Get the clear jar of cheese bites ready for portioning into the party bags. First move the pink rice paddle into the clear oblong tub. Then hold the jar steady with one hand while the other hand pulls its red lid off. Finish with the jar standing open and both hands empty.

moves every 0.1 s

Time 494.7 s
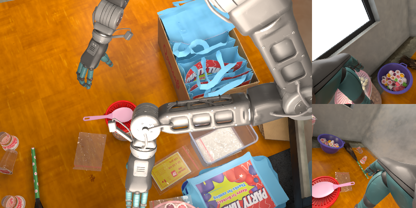C565 R453749393501600490436493424096t515488623i521606624m504606625r487607622e504675496 L488726293490599496505505600096t515512623i521394624m504394625r487393622e583659331

hold
R500503500 L500503500
R500510500e500509500 L500510500e500509500
R500518500e500518500 L500518500e500518500
R500524500e500523500 L500524500e500523500
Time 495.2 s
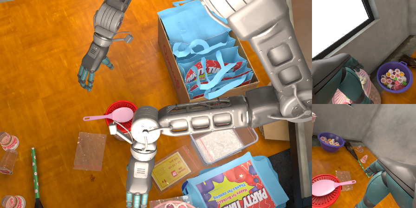C565 R453754393501600491436493424096t515488623i521606624m504606625r487607622e504678495 L488732293490599496505504600096t515512623i521394624m504394625r487393622e583663331

R500524500e500522499 L500524500e500522501
R500521500e500521500 L500521500e500521500
R500513500e500518502 L500513500e501518499
hold
hold
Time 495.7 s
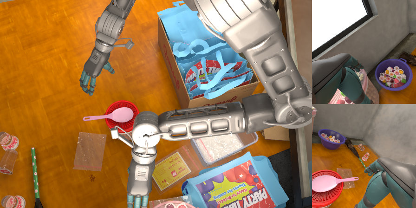C565 R453761393501600490436493424096t515488623i521606624m504606625r487607622e504688496 L488739293490599496505505600096t515512623i521394624m504394625r487393622e583672331

hold
hold
hold
B503500500
B514500500
B530500500
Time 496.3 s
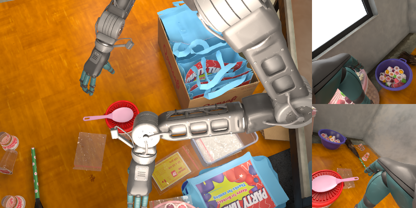C565 R453761394501600491436493424096t515488623i521606624m504606625r487607622e502688495 L488739293490599496505504600096t515512623i521394624m504394625r487393622e581672330

B545500500
B554500500
B555500500
B549500500
B537500500
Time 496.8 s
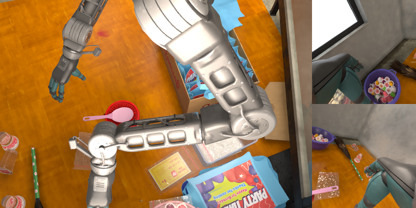C565 R424761386500600490436493424096t515488623i521606624m504606625r487607622e477688488 L459738285490599496505505600096t515512623i521394624m504394625r487393622e556672324

B521500500
hold
hold
hold
hold
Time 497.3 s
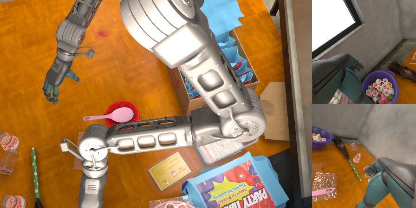C565 R423761385501600491436494424096t515488623i521606624m504606625r487607622e472688487 L457739285491599496505504600096t515512623i521394624m504394625r487393622e551672322

hold
hold
hold
hold
hold
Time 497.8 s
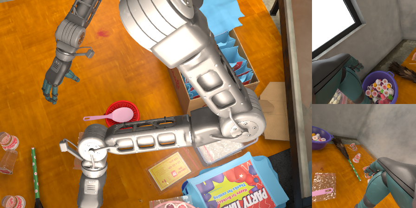C565 R422761385501600490436493424096t515488623i521606624m504606625r487607622e472688487 L456739285490599496505505600096t515512623i521394624m504394625r487393622e551672322

hold
L496508511507499500500t500495501i500505501m500506500r500506500
L493517523515499500500t500489501i500512501m500512500r500512500
L491524533521498500500t500488501i500514501m500512500r500512500
L491527537524498499500t500487500i500512500m500512500r500512500
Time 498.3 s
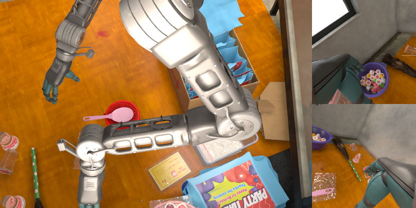C565 R422761385501600490436493424096t515488623i521606624m504606625r487607622e472688487 L454745293490599514503487599082t515502624i521406626m504404625r488404622e549675325

L490529539526498499500t500488500i500511500m500512500r500512500e485511504
L490529539526498499500t500488500i500511500m500512500r500512500e484511503
L490529538526498498500t500487500i500511500m500512500r500512500e482512505
L490530539526498498500t500489500i500511500m500512500r500512500e479513507
L489530540526498498500t500490500i500510500m500511500r500511500e477512507
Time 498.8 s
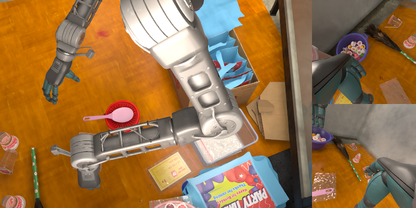C565 R422761385501600490436493424096t515488623i521606624m504606625r487607622e472688487 L449760315491582556498443582047t515484624i521423626m504422625r488422622e540681328

L489531541526498497500t500493500i500506500m500505500r500505500
L489531540525499497500t500498500i500504500m500504500r500504500
L490531540525500497500t500501500i500501500m500501500
L490531540525500496500t500496499i500504499m500503499
L490532541525500496500t500498500i500500499m500501500e460509497
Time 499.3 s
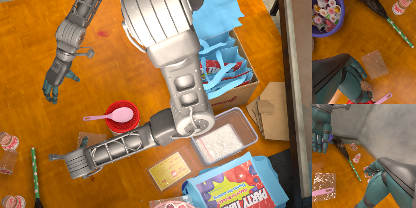C565 R422761385501600491436493424096t515488623i521606624m504606625r487607622e472688487 L444773336493552585494415552035t515479624i521430626m504429625r488429622e523688331

L490533541523500497500t500495499i500503499m500501499e457506491
L492535537519500497500t500500501i500498500m500499500e454504490
L495533531512500497500t500501500e456502496
L497529523506500498500i500498501e462501504
L499518514e478500506
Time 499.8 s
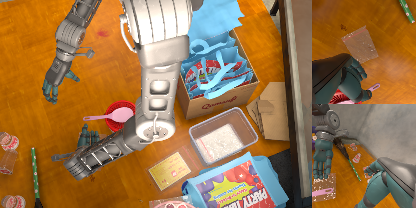C565 R422761385501600490436493424096t515488623i521606624m504606625r487607622e472688487 L439790356494521598489403520032t515477624i521430625m504429625r488429622e501689329

hold
hold
hold
hold
hold
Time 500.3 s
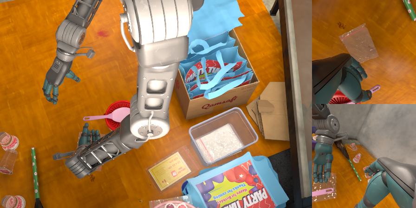C565 R422761385501600490436493424096t515488623i521606624m504606625r487607622e472688487 L440792357494521598489403520033t515477624i521429626m504429625r488429622e499690330

L501503511
L503505520
L504504523
L502502520
L500501515
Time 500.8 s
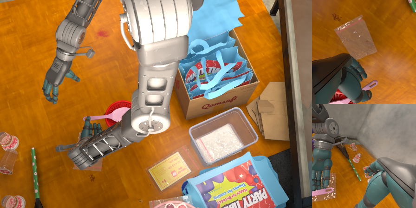C565 R422761385501600491436493424096t515488623i521606624m504606625r487607622e472688487 L441793366494521598488403520033t515477624i521429626m504429625r488429622e500690334

L498501511
L498501506
hold
hold
Lt500495501i500506500m500504501r500505500
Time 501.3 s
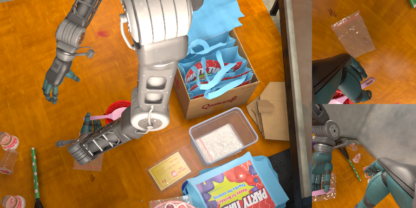C565 R422761385501600490436493424096t515488623i521606624m504606625r487607622e472688487 L440794369494521598489403520033t515477624i521430626m504429625r488430622e500690335

hold
Lt500495500i500506500m500505500r500505500
Lt500494500i500506500m500506500r500505500
Lt500494500i500506500m500506500r500505500
Lt500495500i500506500m500505500r500505500
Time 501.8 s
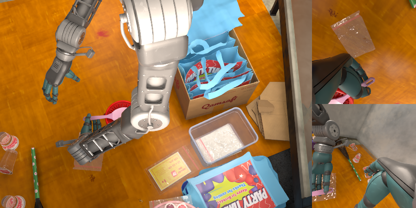C565 R422761385501600490436493424096t515488623i521606624m504606625r487607622e472688487 L440794369494521598489403520014t515468625i521440626m504438626r488438622e500690335

Lt500494500i500506500m500506500r500505500
Lt500494500i500506500m500506500r500505500
Lt500494500i500507500m500506500r500505500
Lt500494499i500506499m500506499r500505500
L500497500t500498499i500503499m500501499r500508500
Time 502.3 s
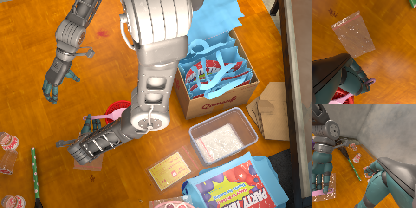C565 R422761385501600490436493424096t515488623i521606624m504606625r487607622e472688487 L440794369494521598488403520001t515463625i521447626m504446625r487446622e500690335

L500484500t501483494i499510496m500503498
L500469500t504469485i498517492m500507496r501505498e532498485
L502456500t505460477i498523488m501510495r501507497e538496480
L502450500501500500500
L501452500m501509495r501507497
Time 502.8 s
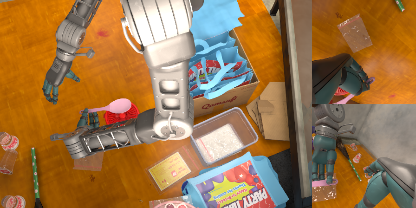C565 R422761385501600490436493424096t515488623i521606624m504606625r487607622e472688487 L440775368494522597489403521000t516460624i522447626m505448624r487450622e514689329

L500459501i496524487r501506497
L499475501
hold
hold
hold
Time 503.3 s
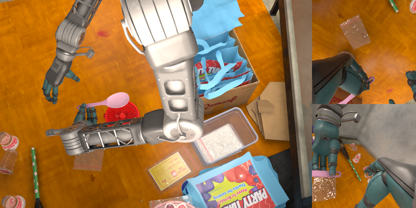C565 R422761385501600490436493424096t515488623i521606624m504606625r487607622e472688487 L440766369494521598489403520000t516460624i522447626m505448624r487451621e521687327

hold
B500500503
B501500510
B503500517
B504500525
B506500531
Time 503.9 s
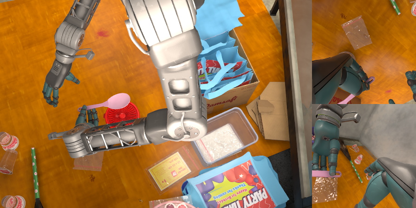C565 R422761382501600491439493421096t515488623i521606624m504606625r487607622e468688486 L441766366490521597488403519000t516460624i522447626m505448624r487451621e523687328

B507500538
B508500545
L500500500 B509499551
B510498557
B511498562
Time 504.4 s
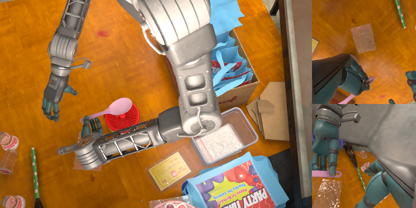C565 R423761368503600491453493412096t515488623i521606624m504606625r487607622e451688479 L444766356474521594485403517000t516460624i522447626m505448624r487451621e532687332

B513498567
B514496572
B515495576
Lt503463479i497525487r501505498 B515494579
B516493582
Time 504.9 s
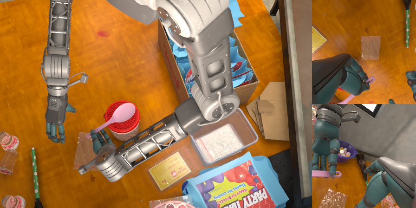C565 R427761351505600492475493403096t515488623i521606624m504606625r487607622e426688463 L451766344453521586481403513000t516460624i522447626m505448624r487451621e542687343

B516492584
B516491586
B516489588
B515488588
Lm500508496r502506497 B514487588
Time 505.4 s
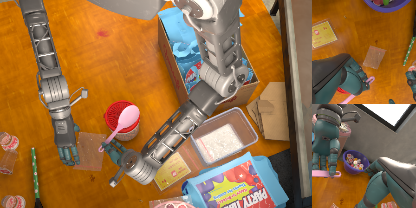C565 R438761331507600494509493401096t515488623i521606624m504606625r487607622e401688439 L462766333427521565478403506000t516460624i521447626m505448624r487451621e548687361

B513487587
B513486586
Li498526486r501504498 B511486584
B509486582
B508486579
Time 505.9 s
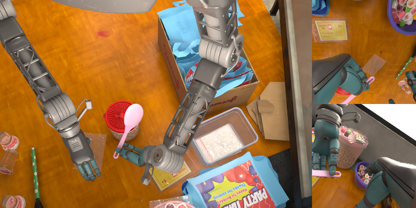C565 R450761321509600496536493407096t515488623i521606624m504606625r487607622e383688412 L473766329412521542477403500000t516460624i521447626m504449624r488452621e548687383

B507486575
B506487571
B505488566
B503489561
B502490555
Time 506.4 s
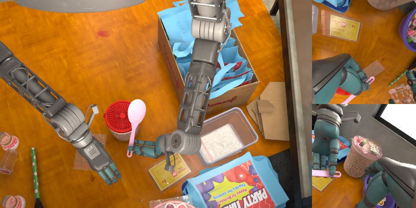C565 R464761317509600499561493421096t515488623i521606624m504606625r487607622e376688389 L484766332403521516478403493000t516460624i521447626m504449624r489452621e542687402

B502492550
B502493544
B501494537
B500495530
B500496523
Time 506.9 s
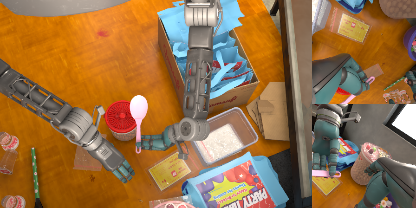C565 R473761318509600500572493431096t515488623i521606624m504606625r487607622e374688375 L490766335402521501479403490000t516460624i521447626m504449624r489452621e537687413

B501497516
B500499508
hold
hold
hold
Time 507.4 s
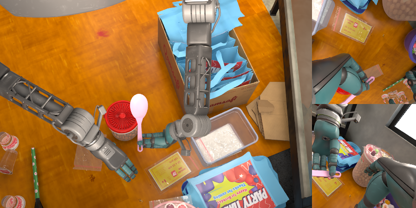C565 R474761319510600501574493433096t515488623i521606624m504606625r487607622e374688373 L491766337402521498480403489000t516460624i521447626m504449624r489452621e536687415

hold
Lt502463479r500503498
hold
hold
hold
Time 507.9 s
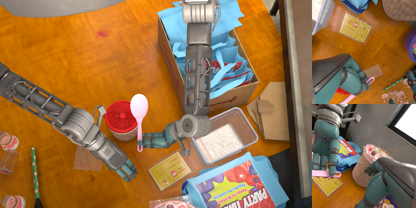C565 R474761319510600501574493433096t515488623i521606624m504606625r487607622e374688373 L491766337402521498480403489000t516460624i521447626m504448624r488451621e536687415

L515501503503495494500
L531502506506491488500
L545504509508487484500
L550504510508485482500
L552504510508483481500
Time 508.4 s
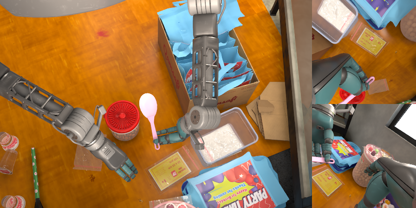C565 R474761319510600501574493433096t515488623i521606624m504606625r487607622e374688373 L508768339410541485463411475000t516460624i521447626m504448624r488451621e540685422

L551504510508482482500
L550505510508482482500
L549505509508481482500
L550506509507480483500
L550506510506480483500
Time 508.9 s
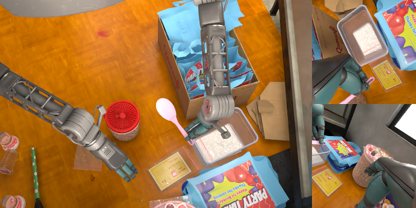C565 R474761319510600501574493433096t515488623i521606624m504606625r487607622e374688373 L535772344437570467450430448000t516460624i521447626m504448624r488451621e542682429

L550506510505480483500e500498505
L549506509504479484500e499499503
L549506509503478484500e497501501
L549506509502478484500e495502498
L549507509501478484500e495503496
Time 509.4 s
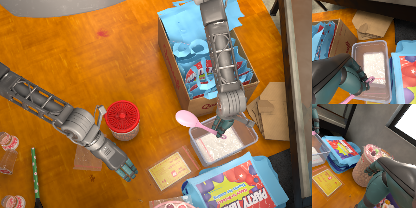C565 R474761319510600501574493433096t515488623i521606624m504606625r487607622e374688373 L563776349475586455457449426000t516460624i521447626m504448624r488451621e541682430

L548507508500479485500e495504493
L543506507499481486500e496505491
L536505506499484489500e497504491
L521504504500490493500
hold
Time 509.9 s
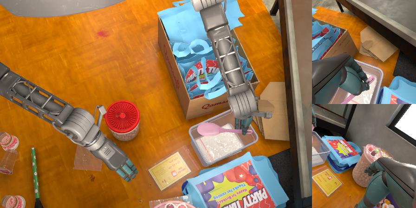C565 R474761319510600501574493433096t515488623i521606624m504606625r487607622e374688373 L584779352508587452471456415000t516460624i521447626m504448624r488451621e539683426

L500500500
hold
L500503500
L501516501t502464480i498526486
L502532502
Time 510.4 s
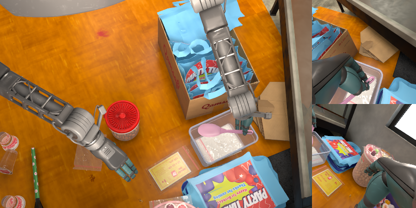C565 R474761319510600501574493433096t515488623i521606624m504606625r487607622e374688373 L585781353509587452471456415000t516460624i521447626m504448624r488451621e539684425

L501546502
L500552501
L499551500e502507460
L499546500e504505457
L501536501
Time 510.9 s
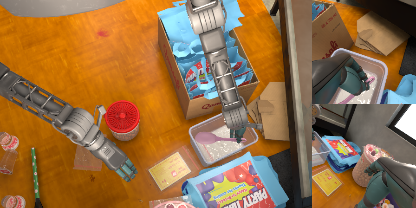C565 R474761319509600500574493433096t515488623i521606624m504606625r487607622e374688373 L585806353509587452471456415000t516460624i521447626m504448624r488451621e539688406

L501527501
L500520501
L499516501t501472486i498520490m500506497r500503499
L499509500t500490496i499507497m500502499r500501500
Lt500501500i500499500m500499500r500499500
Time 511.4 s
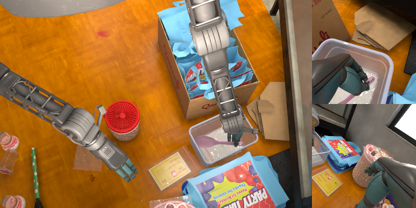C565 R474761319510600500574493433096t515488623i521606624m504606625r487607622e374688373 L585816353509587452471456415000t516460624i521447626m504448624r487451621e541687389

Lt500503500i500497500m500497500r500497500
Lt500504500i500495500m500495500r500496499
Lt500512500i500486500m500486501r500487500
Li500487499m500488501r501490500
Lt500507500i500492500m500492501r500490500
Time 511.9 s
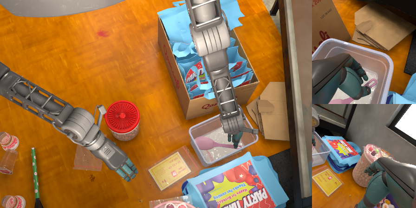C565 R474761319510600501574493433096t515488623i521606624m504606625r487607622e374688373 L585816353509587452471456415016t516469624i521438626m504439625r487442621e541687389

Lr500494500
Li500501500
hold
Lt499499500
hold
hold
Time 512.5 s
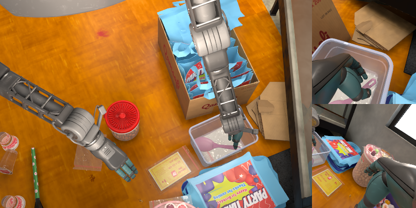C565 R474761319510600501574493433096t515488623i521606624m504606625r487607622e374688373 L585816353509587452471456415024t515473624i521434625m504434625r488434621e541687389

L500490500
L500479501
L500472503
L500464502
L501454500t500502500i500499500m500498500r500498500e500495548
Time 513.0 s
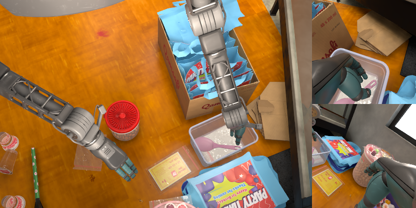C565 R474761319510600501574493433096t515488623i521606624m504606625r487607622e374688373 L585803354509588453471457415024t515472624i521434625m504434625r488434621e539688407

L497447498499499501500t500513500i500487500m500486500r500487500e500492547
Rt500501500i500499500m500499500r500499500 L491446499499498502500t500525500i500475500m500479500r500476501e495492541
R497501505501506497500t500512501i500488501m500488500r500488500 L476455499497496504500t501531500i500466500m500472501r500472502e480496532
R491504512502515493500t500511501i500487501 L459469499496493507500t501525499m500472500r500476500e468499523
R485507520504524490500t500515501i500487501m500488500r500489500 L446482500495491509500t500518498r500485499
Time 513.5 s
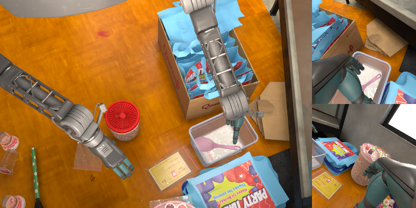C565 R473762322516599501563490423081t515498624i521594625m504596625r488596622e374687379 L573781352506586449481451415092t515506624i521398625m504400626r488401623e532685426

R481509525505529488500t500513500i500488500m500488500r500488500 L442489501495490510500i500495498r500489498
R482510527507531487500t500513500i500488500m500488500r500488500 L443491500495490510500i500497499r500494499
R483511526508532486500t500512500i500490500m500488500r500488500 L444491499495490510500e467496512
R482511524509532486500t500511500i500489500m500488500r500488500 L444491498495490510500m500499500e468494512
R481511525511531486500t500510500i500489500m500488500r500488500e536474547 L444492498494490510500e471493513
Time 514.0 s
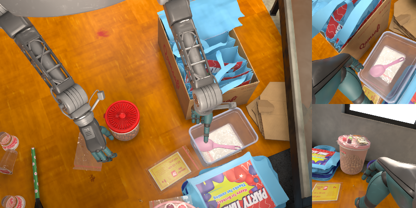C565 R464767335541591500511495401045t515517624i521577626m504578625r488578622e389678415 L543776352501582443506443418096t515512623i521394624m504394625r487393621e514684433

R481510526513530486500t500508500i500494500m500495500r500495500e525478533 L442492501494490511500e481491517
R481510526514529486500t500502500i500496500m500495500r500495500e517481525 L442493506494489513500e488488520
R482509526516528486500t500503500e508485518 L443494511494488516500e488486522
R484510525517527485500t500504499i500495499m500497499e497489512 L446495515494487518500e481484522
R484510524519526485500t500500499i500499500m500499500e484494506 L447496520494486520500e482481523
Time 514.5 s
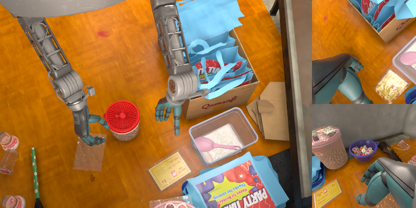C565 R456771348563578498464526410031t515524624i521569625m504571625r488571622e395669427 L513772356494574433538440430096t515512623i521394624m504394625r488393621e504677443

R482510525520525485500t500501500e475497501 L448497526494486522500e492479527
R482509525521524485500t500499500e471498499 L450499532493485525500e507478531
R483510526522523484500t500500501e470499496 L455500537493485526500e512478529
R485510525524521484500 L459503541493485527500
R484510524525519484500e456503482 L460506542493485528500
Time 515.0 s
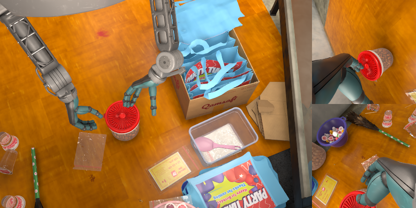C565 R448776361581559496447568450032t515523625i521570626m504571625r488571622e381668426 L488772374484561422579460453096t515512623i521394624m504394625r488393621e504666456

R483510523526518484500e452504475 L462516539493485526500e503495505
R481511524527517484500e452503469 L467528536494487523500e510510492
R484510522525514485500e456503465 L478537529496491518500e515522481
R488508519522512486500e460503463 L490540520497495512500e516528472
R492506513516508491500 L498531510499498506500e512523476
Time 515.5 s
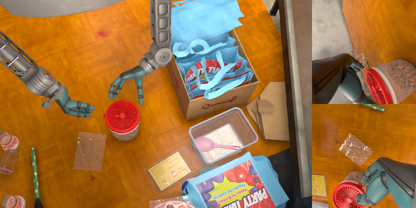C565 R440780373592539493461592499032t515523625i521570626m504571625r488571622e359670411 L476787388481548414595485471096t515512623i521394624m504394625r488393621e508672451

L501515504e506511488
R500500501502500499500 Le502502497
hold
hold
hold
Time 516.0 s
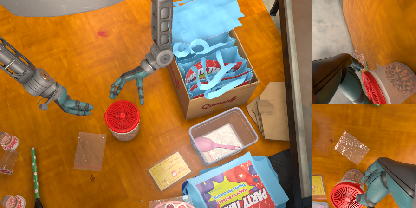C565 R440780374592538493462593503032t515523625i521570626m504571625r488571622e355670407 L476789389481549415595486471096t515512623i521394624m504394625r488393621e509674448

Lt500501499i500498499
Lt500507497i500491496m500495497r500498499
Lt498515492i500484491m500487492r500490495
Lt499520487i500479485m500482487r500486492
Lt500517488i500485489m500482487r500480485
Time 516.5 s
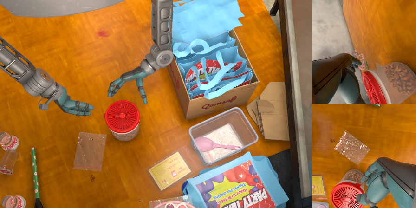C565 R440780373592538494462593503032t515523625i521570626m504571625r488571622e355670407 L476789389481549415595486471096t514528614i521378615m504379616r487382615e509674448

Lt500510492i500489490
Lt501505495i500494494m500493495r500490492
Lt501502496r500496497
hold
L500509499t500501499m500500499
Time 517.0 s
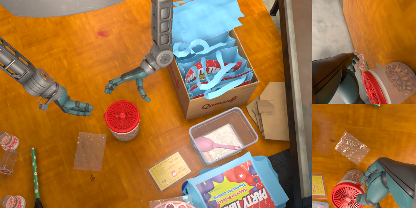C565 R440780373592538494462593503032t515523625i521570626m504571625r488571622e355670407 L476789389481549415595486471096t515536606i521370607m504369609r487369605e509674448

L500523498
L499531495
L499533493
L498532492500500500500t500497503i500503503m500503503r500503502
L495524486t500496502i500504502m500501500
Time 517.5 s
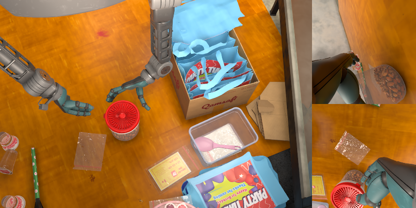C565 R440780373592538494462593503032t515523625i521570626m504571625r488571622e355670407 L475804386481548414595486471096t515535608i521371609m504371609r487371606e510685428

L494516480t500497502i500503502m500502502
L494509481501500500500t500496502i500504502
L496505486t500492506i500506504m500503502
L496503491t500501500i500500501m500501500e504503488
L497502493t500497502i500502501m500502501r500505504
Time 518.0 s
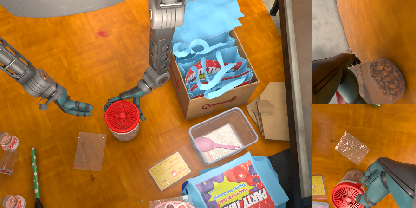C565 R440780373592538494462593503032t515523625i521570626m504571625r488571622e355670407 L473808378481548414595486471096t515530612i521376612m504373611r487372607e511690413

L499501496t500500501i500501502m500503504r500504504
R501502500 L498500498i500504504r500504504
R505513499 Lt500499502i500503503m500504504r500504504
R510527499 Lt500498501i500506504m500506504r500505504
R514535498500501500500 Lt500498501m500506504r500506504
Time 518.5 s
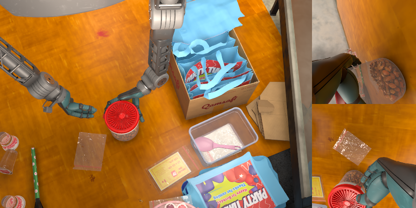C565 R442787373592538493462593503032t515523625i521570626m504571625r488571622e359674404 L472808377481548414595486471096t515528614i521382616m504380617r488380614e511690412

R515535498500501500500 Lt500498501r500504502
R509523499 L501500500t500497501i500503501m500501500
R502509500 Lt500493503i500505502m500502500
Lt500496502i500503502m500502501
Li500503502
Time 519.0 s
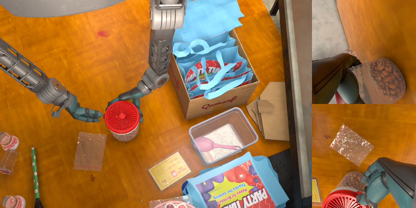C565 R445795373592538493463593503032t515523625i521570626m504571625r488571622e366680399 L472808377481548414595486471096t515521617i521387619m504384619r488383615e511690412

Lt500497502i500503502m500503502
R502500499 Lt500495502i500503502m500503502
Lt500494503i500505503m500504502
Lt500504498i500497498m500499500r500501501
Lt500504499i500496498
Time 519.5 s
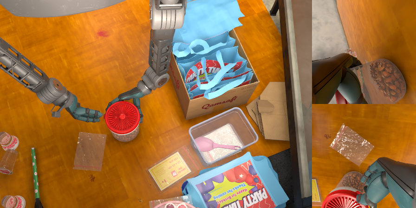C565 R445795373592538493462593503032t515523625i521570626m504571625r488571622e366680399 L472808377481548414595486471096t515520618i521388620m504387621r488383616e511690412

Lt502504498i500495497
Lt500501500i500498499
hold
R501500500
R507500500 Lt499499500
R515500500
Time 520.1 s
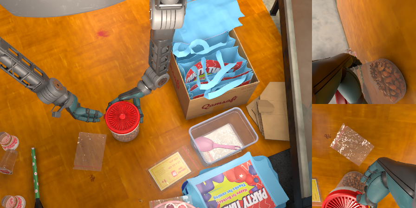C565 R446795373592538493462593503032t515523625i521570626m504571625r488571622e367680399 L472808377481548414595486471096t515522618i521385618m504385620r488384616e511690412

R518500500500499500500
R516500499
R510500499
R505500499
hold
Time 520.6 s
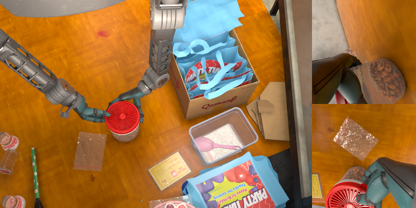C565 R453795372592538494462593503032t515523625i521570626m504571625r488571622e372681401 L473808377481548414595486471096t515521618i521385619m504385620r488385616e511690412

hold
Rt500506500i500494500m500495500r500495500 Lr499499500
hold
Rt500506500i500494500m500495500r500495500 Lr498499500
Rt500501500i500494500m500495500r500495500
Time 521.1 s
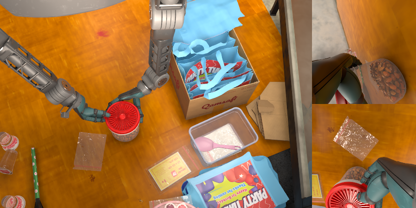C565 R453795372592538494462593503023t515527625i521565626m504566626r488566622e372681401 L472808377481548414595486471096t515521618i521385619m504385620r488384617e511690412

Ri500493500m500494500r500495500
Ri500493499m500494499r500495500
Ri500493499m500494499r500495500 Lr501500500
Ri500493500m500495500r500495500
Ri500494500m500496500r500495500
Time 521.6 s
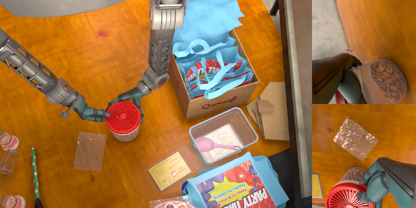C565 R453795372592538493462593503017t515527625i521557626m504559625r488559622e372681401 L472808377481548414595486471096t515521618i521385619m504385620r487384617e511690412

Ri500496499m500495500r500495500
R501500500i500499499m500495500r500495500
Rt500502499m500495500r500496500 Lt501500500
Rt501511498i499495499m500499499r500495500
R501500500t502526492i499486495m500495497
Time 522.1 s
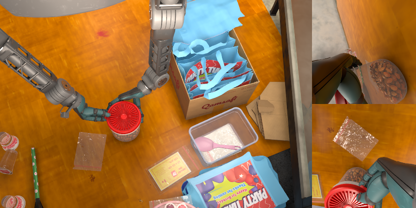C565 R453795372592538494462593503014t515526625i521555626m504555626r488551622e372681401 L472808377481548414595486471096t516522617i521385619m504385620r487384617e511690412

Rt504539484i498479490m501490494
Rt505542480i498475487m501487493 Lt501500500
Ri497475487r501493497
Rm501487493r501493496
Rr502492496 Lt499498501i500502501r500506503
Lt499489504i500506503m500503501
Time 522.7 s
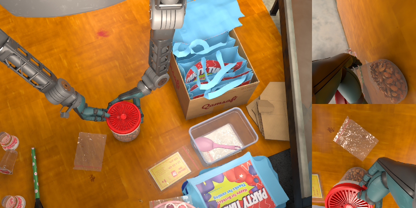C565 R453795372592538494463593502010t515529624i521554626m505555625r487549622e372681401 L472808377481548414595486471096t517522617i521385619m504385620r487385617e511690412

Lt499478506i500512504m500506501
Lt500470507i500515504m500509502
Lt500474506m500506501
Lt500477505i500510503r500501501
Lt500467505i500516504m500507502
Lt501463504i500519504m500508501
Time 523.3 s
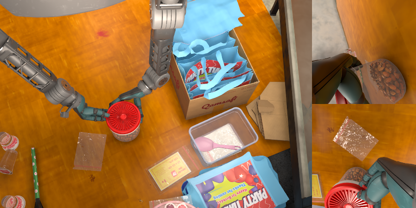C565 R453795373592538494463593502010t516530624i521554626m505555625r488550622e372681401 L473808377482548414595486472096t515515621i521391621m504390621r487389620e511690412

Lt501461504i499522505m500511502r500507502
Lr500508502
R501499499
R500497500
R499496500 Lm501511502r501506502
R499495500 Li501523505
R499494500
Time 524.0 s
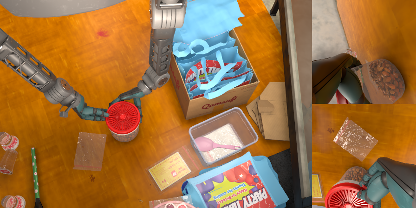C565 R452794373592538494462593502010t516530624i521554626m505555625r488550623e371681402 L473808377481548414595487472096t516514622i519389621m503389622r487389620e511690412

R499493501
R499493501500500499500t504539482i497473486r501491495 Lt498465502i501526505m502513502r502509502
R499493500
R498494500
R498495501
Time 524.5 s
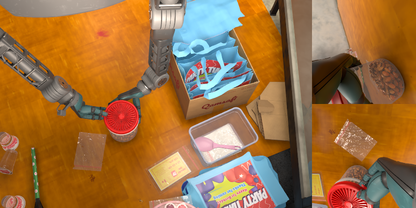C565 R451791373592538493463593502009t517530624i522554626m505554625r487548621e369679404 L472808377481548414595487472096t516513622i520389621m503388621r487388619e511690412

R498496501
hold
R499499500 Lt499467502m501515502
Rt502540481m499490495
hold
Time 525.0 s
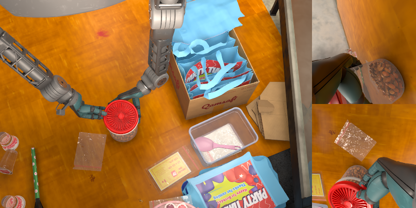C565 R451791373592538493462593503009t517530624i522554626m505553625r488547621e369678405 L472808377481548414595486471096t515513622i520389621m504388621r488388619e511690412

hold
hold
Lt499468502i501527505r500510503
R500499500
R500496500t500540481r501495498
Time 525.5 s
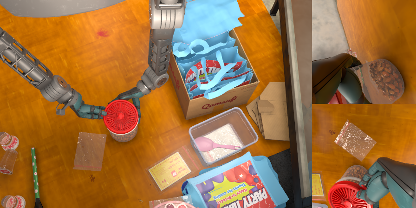C565 R451791373592538493462593502009t517530624i522554626m503553625r488547621e369678405 L472808377481548414595486471096t515513622i521389621m504388621r487388619e511690412

R500492500e494497502 Lt499471502i500524505m501512502r500509503
R499488501e492494505 Lt499481502i500519505m501509502r500508502
R499484501e493492509 Lt499490502i500513504m500506502r500506502
R499478500r501497498e492489513 Lt500496501i500505502m500503501r500502501
R499473499e490486515 Lt500501500i500499500m500500499r500499500
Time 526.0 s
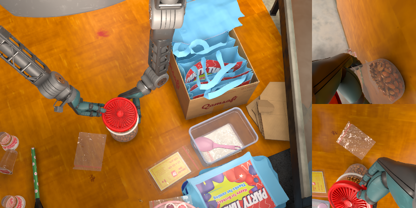C565 R451783373592538494462593502009t516530624i522554626m503553625r487547621e366675409 L472808377481548414595486471096t514514622i521389621m504387622r488388619e511690412

R493468494e484484512 Lt500502499i500497498m500497498r500497498
R483468486t500540481r502495497e477483505 Lt500498500i500500499m500499499r500499499
R470478476500500501500e470487491 Lt500500499i500499498m500498498r500498498e501501498
R461491469500500502500e468492478 Lt500503498i500496497m500496497r500495496
R456502464499500502500 L499500500t501514493i500483487m500486489r500488491
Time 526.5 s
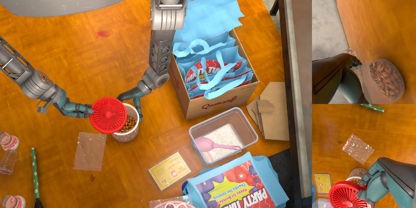C565 R440771364592539494461592503009t516530624i522554626m503553625r488547621e354668408 L472808377481548414595486471096t514516620i521386618m504384619r488384617e511690411

R457509465500499503500i497473485r500496498 L501500504t501514492i500493496m500496498r500495496
R460519468500498504500 L505497514t501514491i500489492m500489492r500491492
R466528472500498505500 L508492523t499509492i500495496r500492493
R478535482500499506500 L509486528502500499500t500505494
R489538492501499506500 L509481526504500498500t500503496
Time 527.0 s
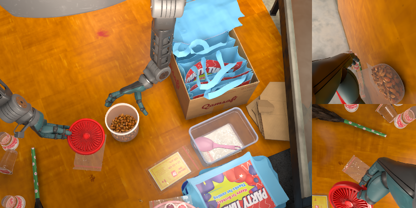C565 R420782348588546496454589501009t515529624i521553626m503553625r487547621e347670393 L474805384481549415595486471096t515535608i521371608m504370609r487370605e512687425

R496540497501499506500 L508476523506500498500e512476558
R498542498500498506500 L507471517509500497500t500501499e519472554
R500544498500498507500 L505466510511499497500e526469549
R501541498500498507500 L503465506510499497500
R501536500501499506500 L502468506509499497500
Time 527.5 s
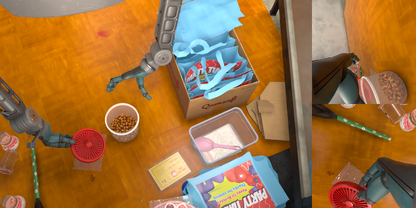C565 R419804347583555498445583500009t515529624i521553626m503553625r487547621e361681386 L477791394484564425594486469096t515536606i521370607m504370608r487369605e523672451

R501529501500499505500 L501479504506500498500
R500523500500499504500 L500491501
R498519499500499505500t500540481r501495498
R496518499500500507500 L498500499
R496518500500500509500
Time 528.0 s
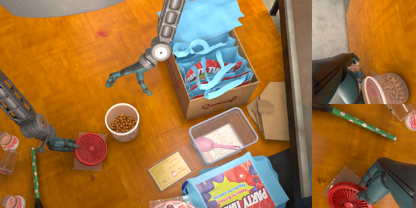C565 R418817347578563499437578499009t514529624i521553626m503554625r487548622e373687381 L477785395486568428594486468096t515536606i521370607m504370608r487369604e529668455

R498517502501500509500t500535486i498476488m502491496
R499512502501500509500t500515496i499489496m501495498r501497498
R498506501500500509500t502499500i500500499m500498498r500500499
R494502500500500509500t502496500i500501499m499499497r500504501e506501505
R491500501500500509500t502495500i500501499m500502498r500507501e503500505
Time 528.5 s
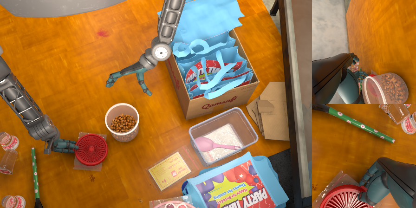C565 R417822348569572500428569500016t513526624i521558626m502557626r487548621e380689381 L478786395486568428594486468096t515536606i521370607m504370608r487369604e529668455

R492500500500500507500t502496500i500509499m500508499r500514500
Rt502499500i500509499m501509499r500512500
R500500499t501502500i499507499m501506500r500509500
Rt500505500i500501500m501501500r500505500
Rt500505500r500503500
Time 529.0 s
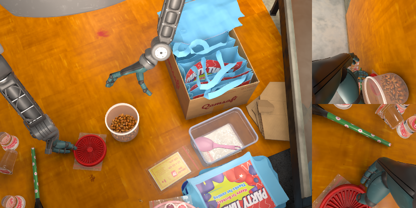C565 R415822347564576500424564500027t515524624i521566625m503566625r487562622e380689382 L478785395485568428594486468096t515536606i521370607m504370608r487369604e528668455

Rt500504500i500498500
R494497501t500492500i500509500m500509500r500511500
R482488500500500501500
R474476500500500503500
R477460501500500506500
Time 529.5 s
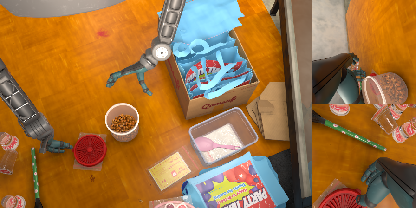C565 R409817347563578500422563500039t515520624i521574625m504573625r487574621e373686386 L478785395485568428594486468096t515536606i521370607m504370608r487369604e528668455

R485450501500500508500e467480532
R492451500500500508500e473481526
R497462499500500506500e482486517
R500480499500500503500e491492508
R500494499
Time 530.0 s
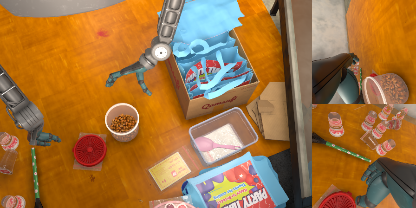C565 R404797348554584500416554500040t515519624i521575625m504574625r487575621e361678398 L478785395485568428594486468096t515536606i521370607m504370608r487369604e528668455

hold
hold
hold
hold
hold
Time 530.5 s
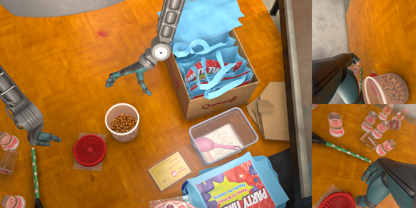C565 R404797348553585500415553500040t515519624i521575625m504574625r487575621e361678398 L478785395485568428594486468096t515536606i521370607m504370608r487369604e528668455

hold
hold
hold
hold
hold
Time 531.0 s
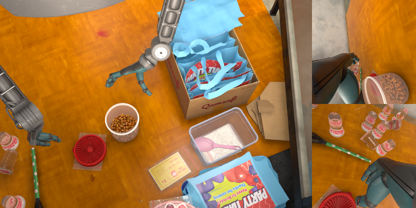C565 R404797348553584500416553500040t515519624i521575625m504574625r487575621e361678398 L478785395485568428594486468096t515536606i521370607m504370608r487369604e528668455

done
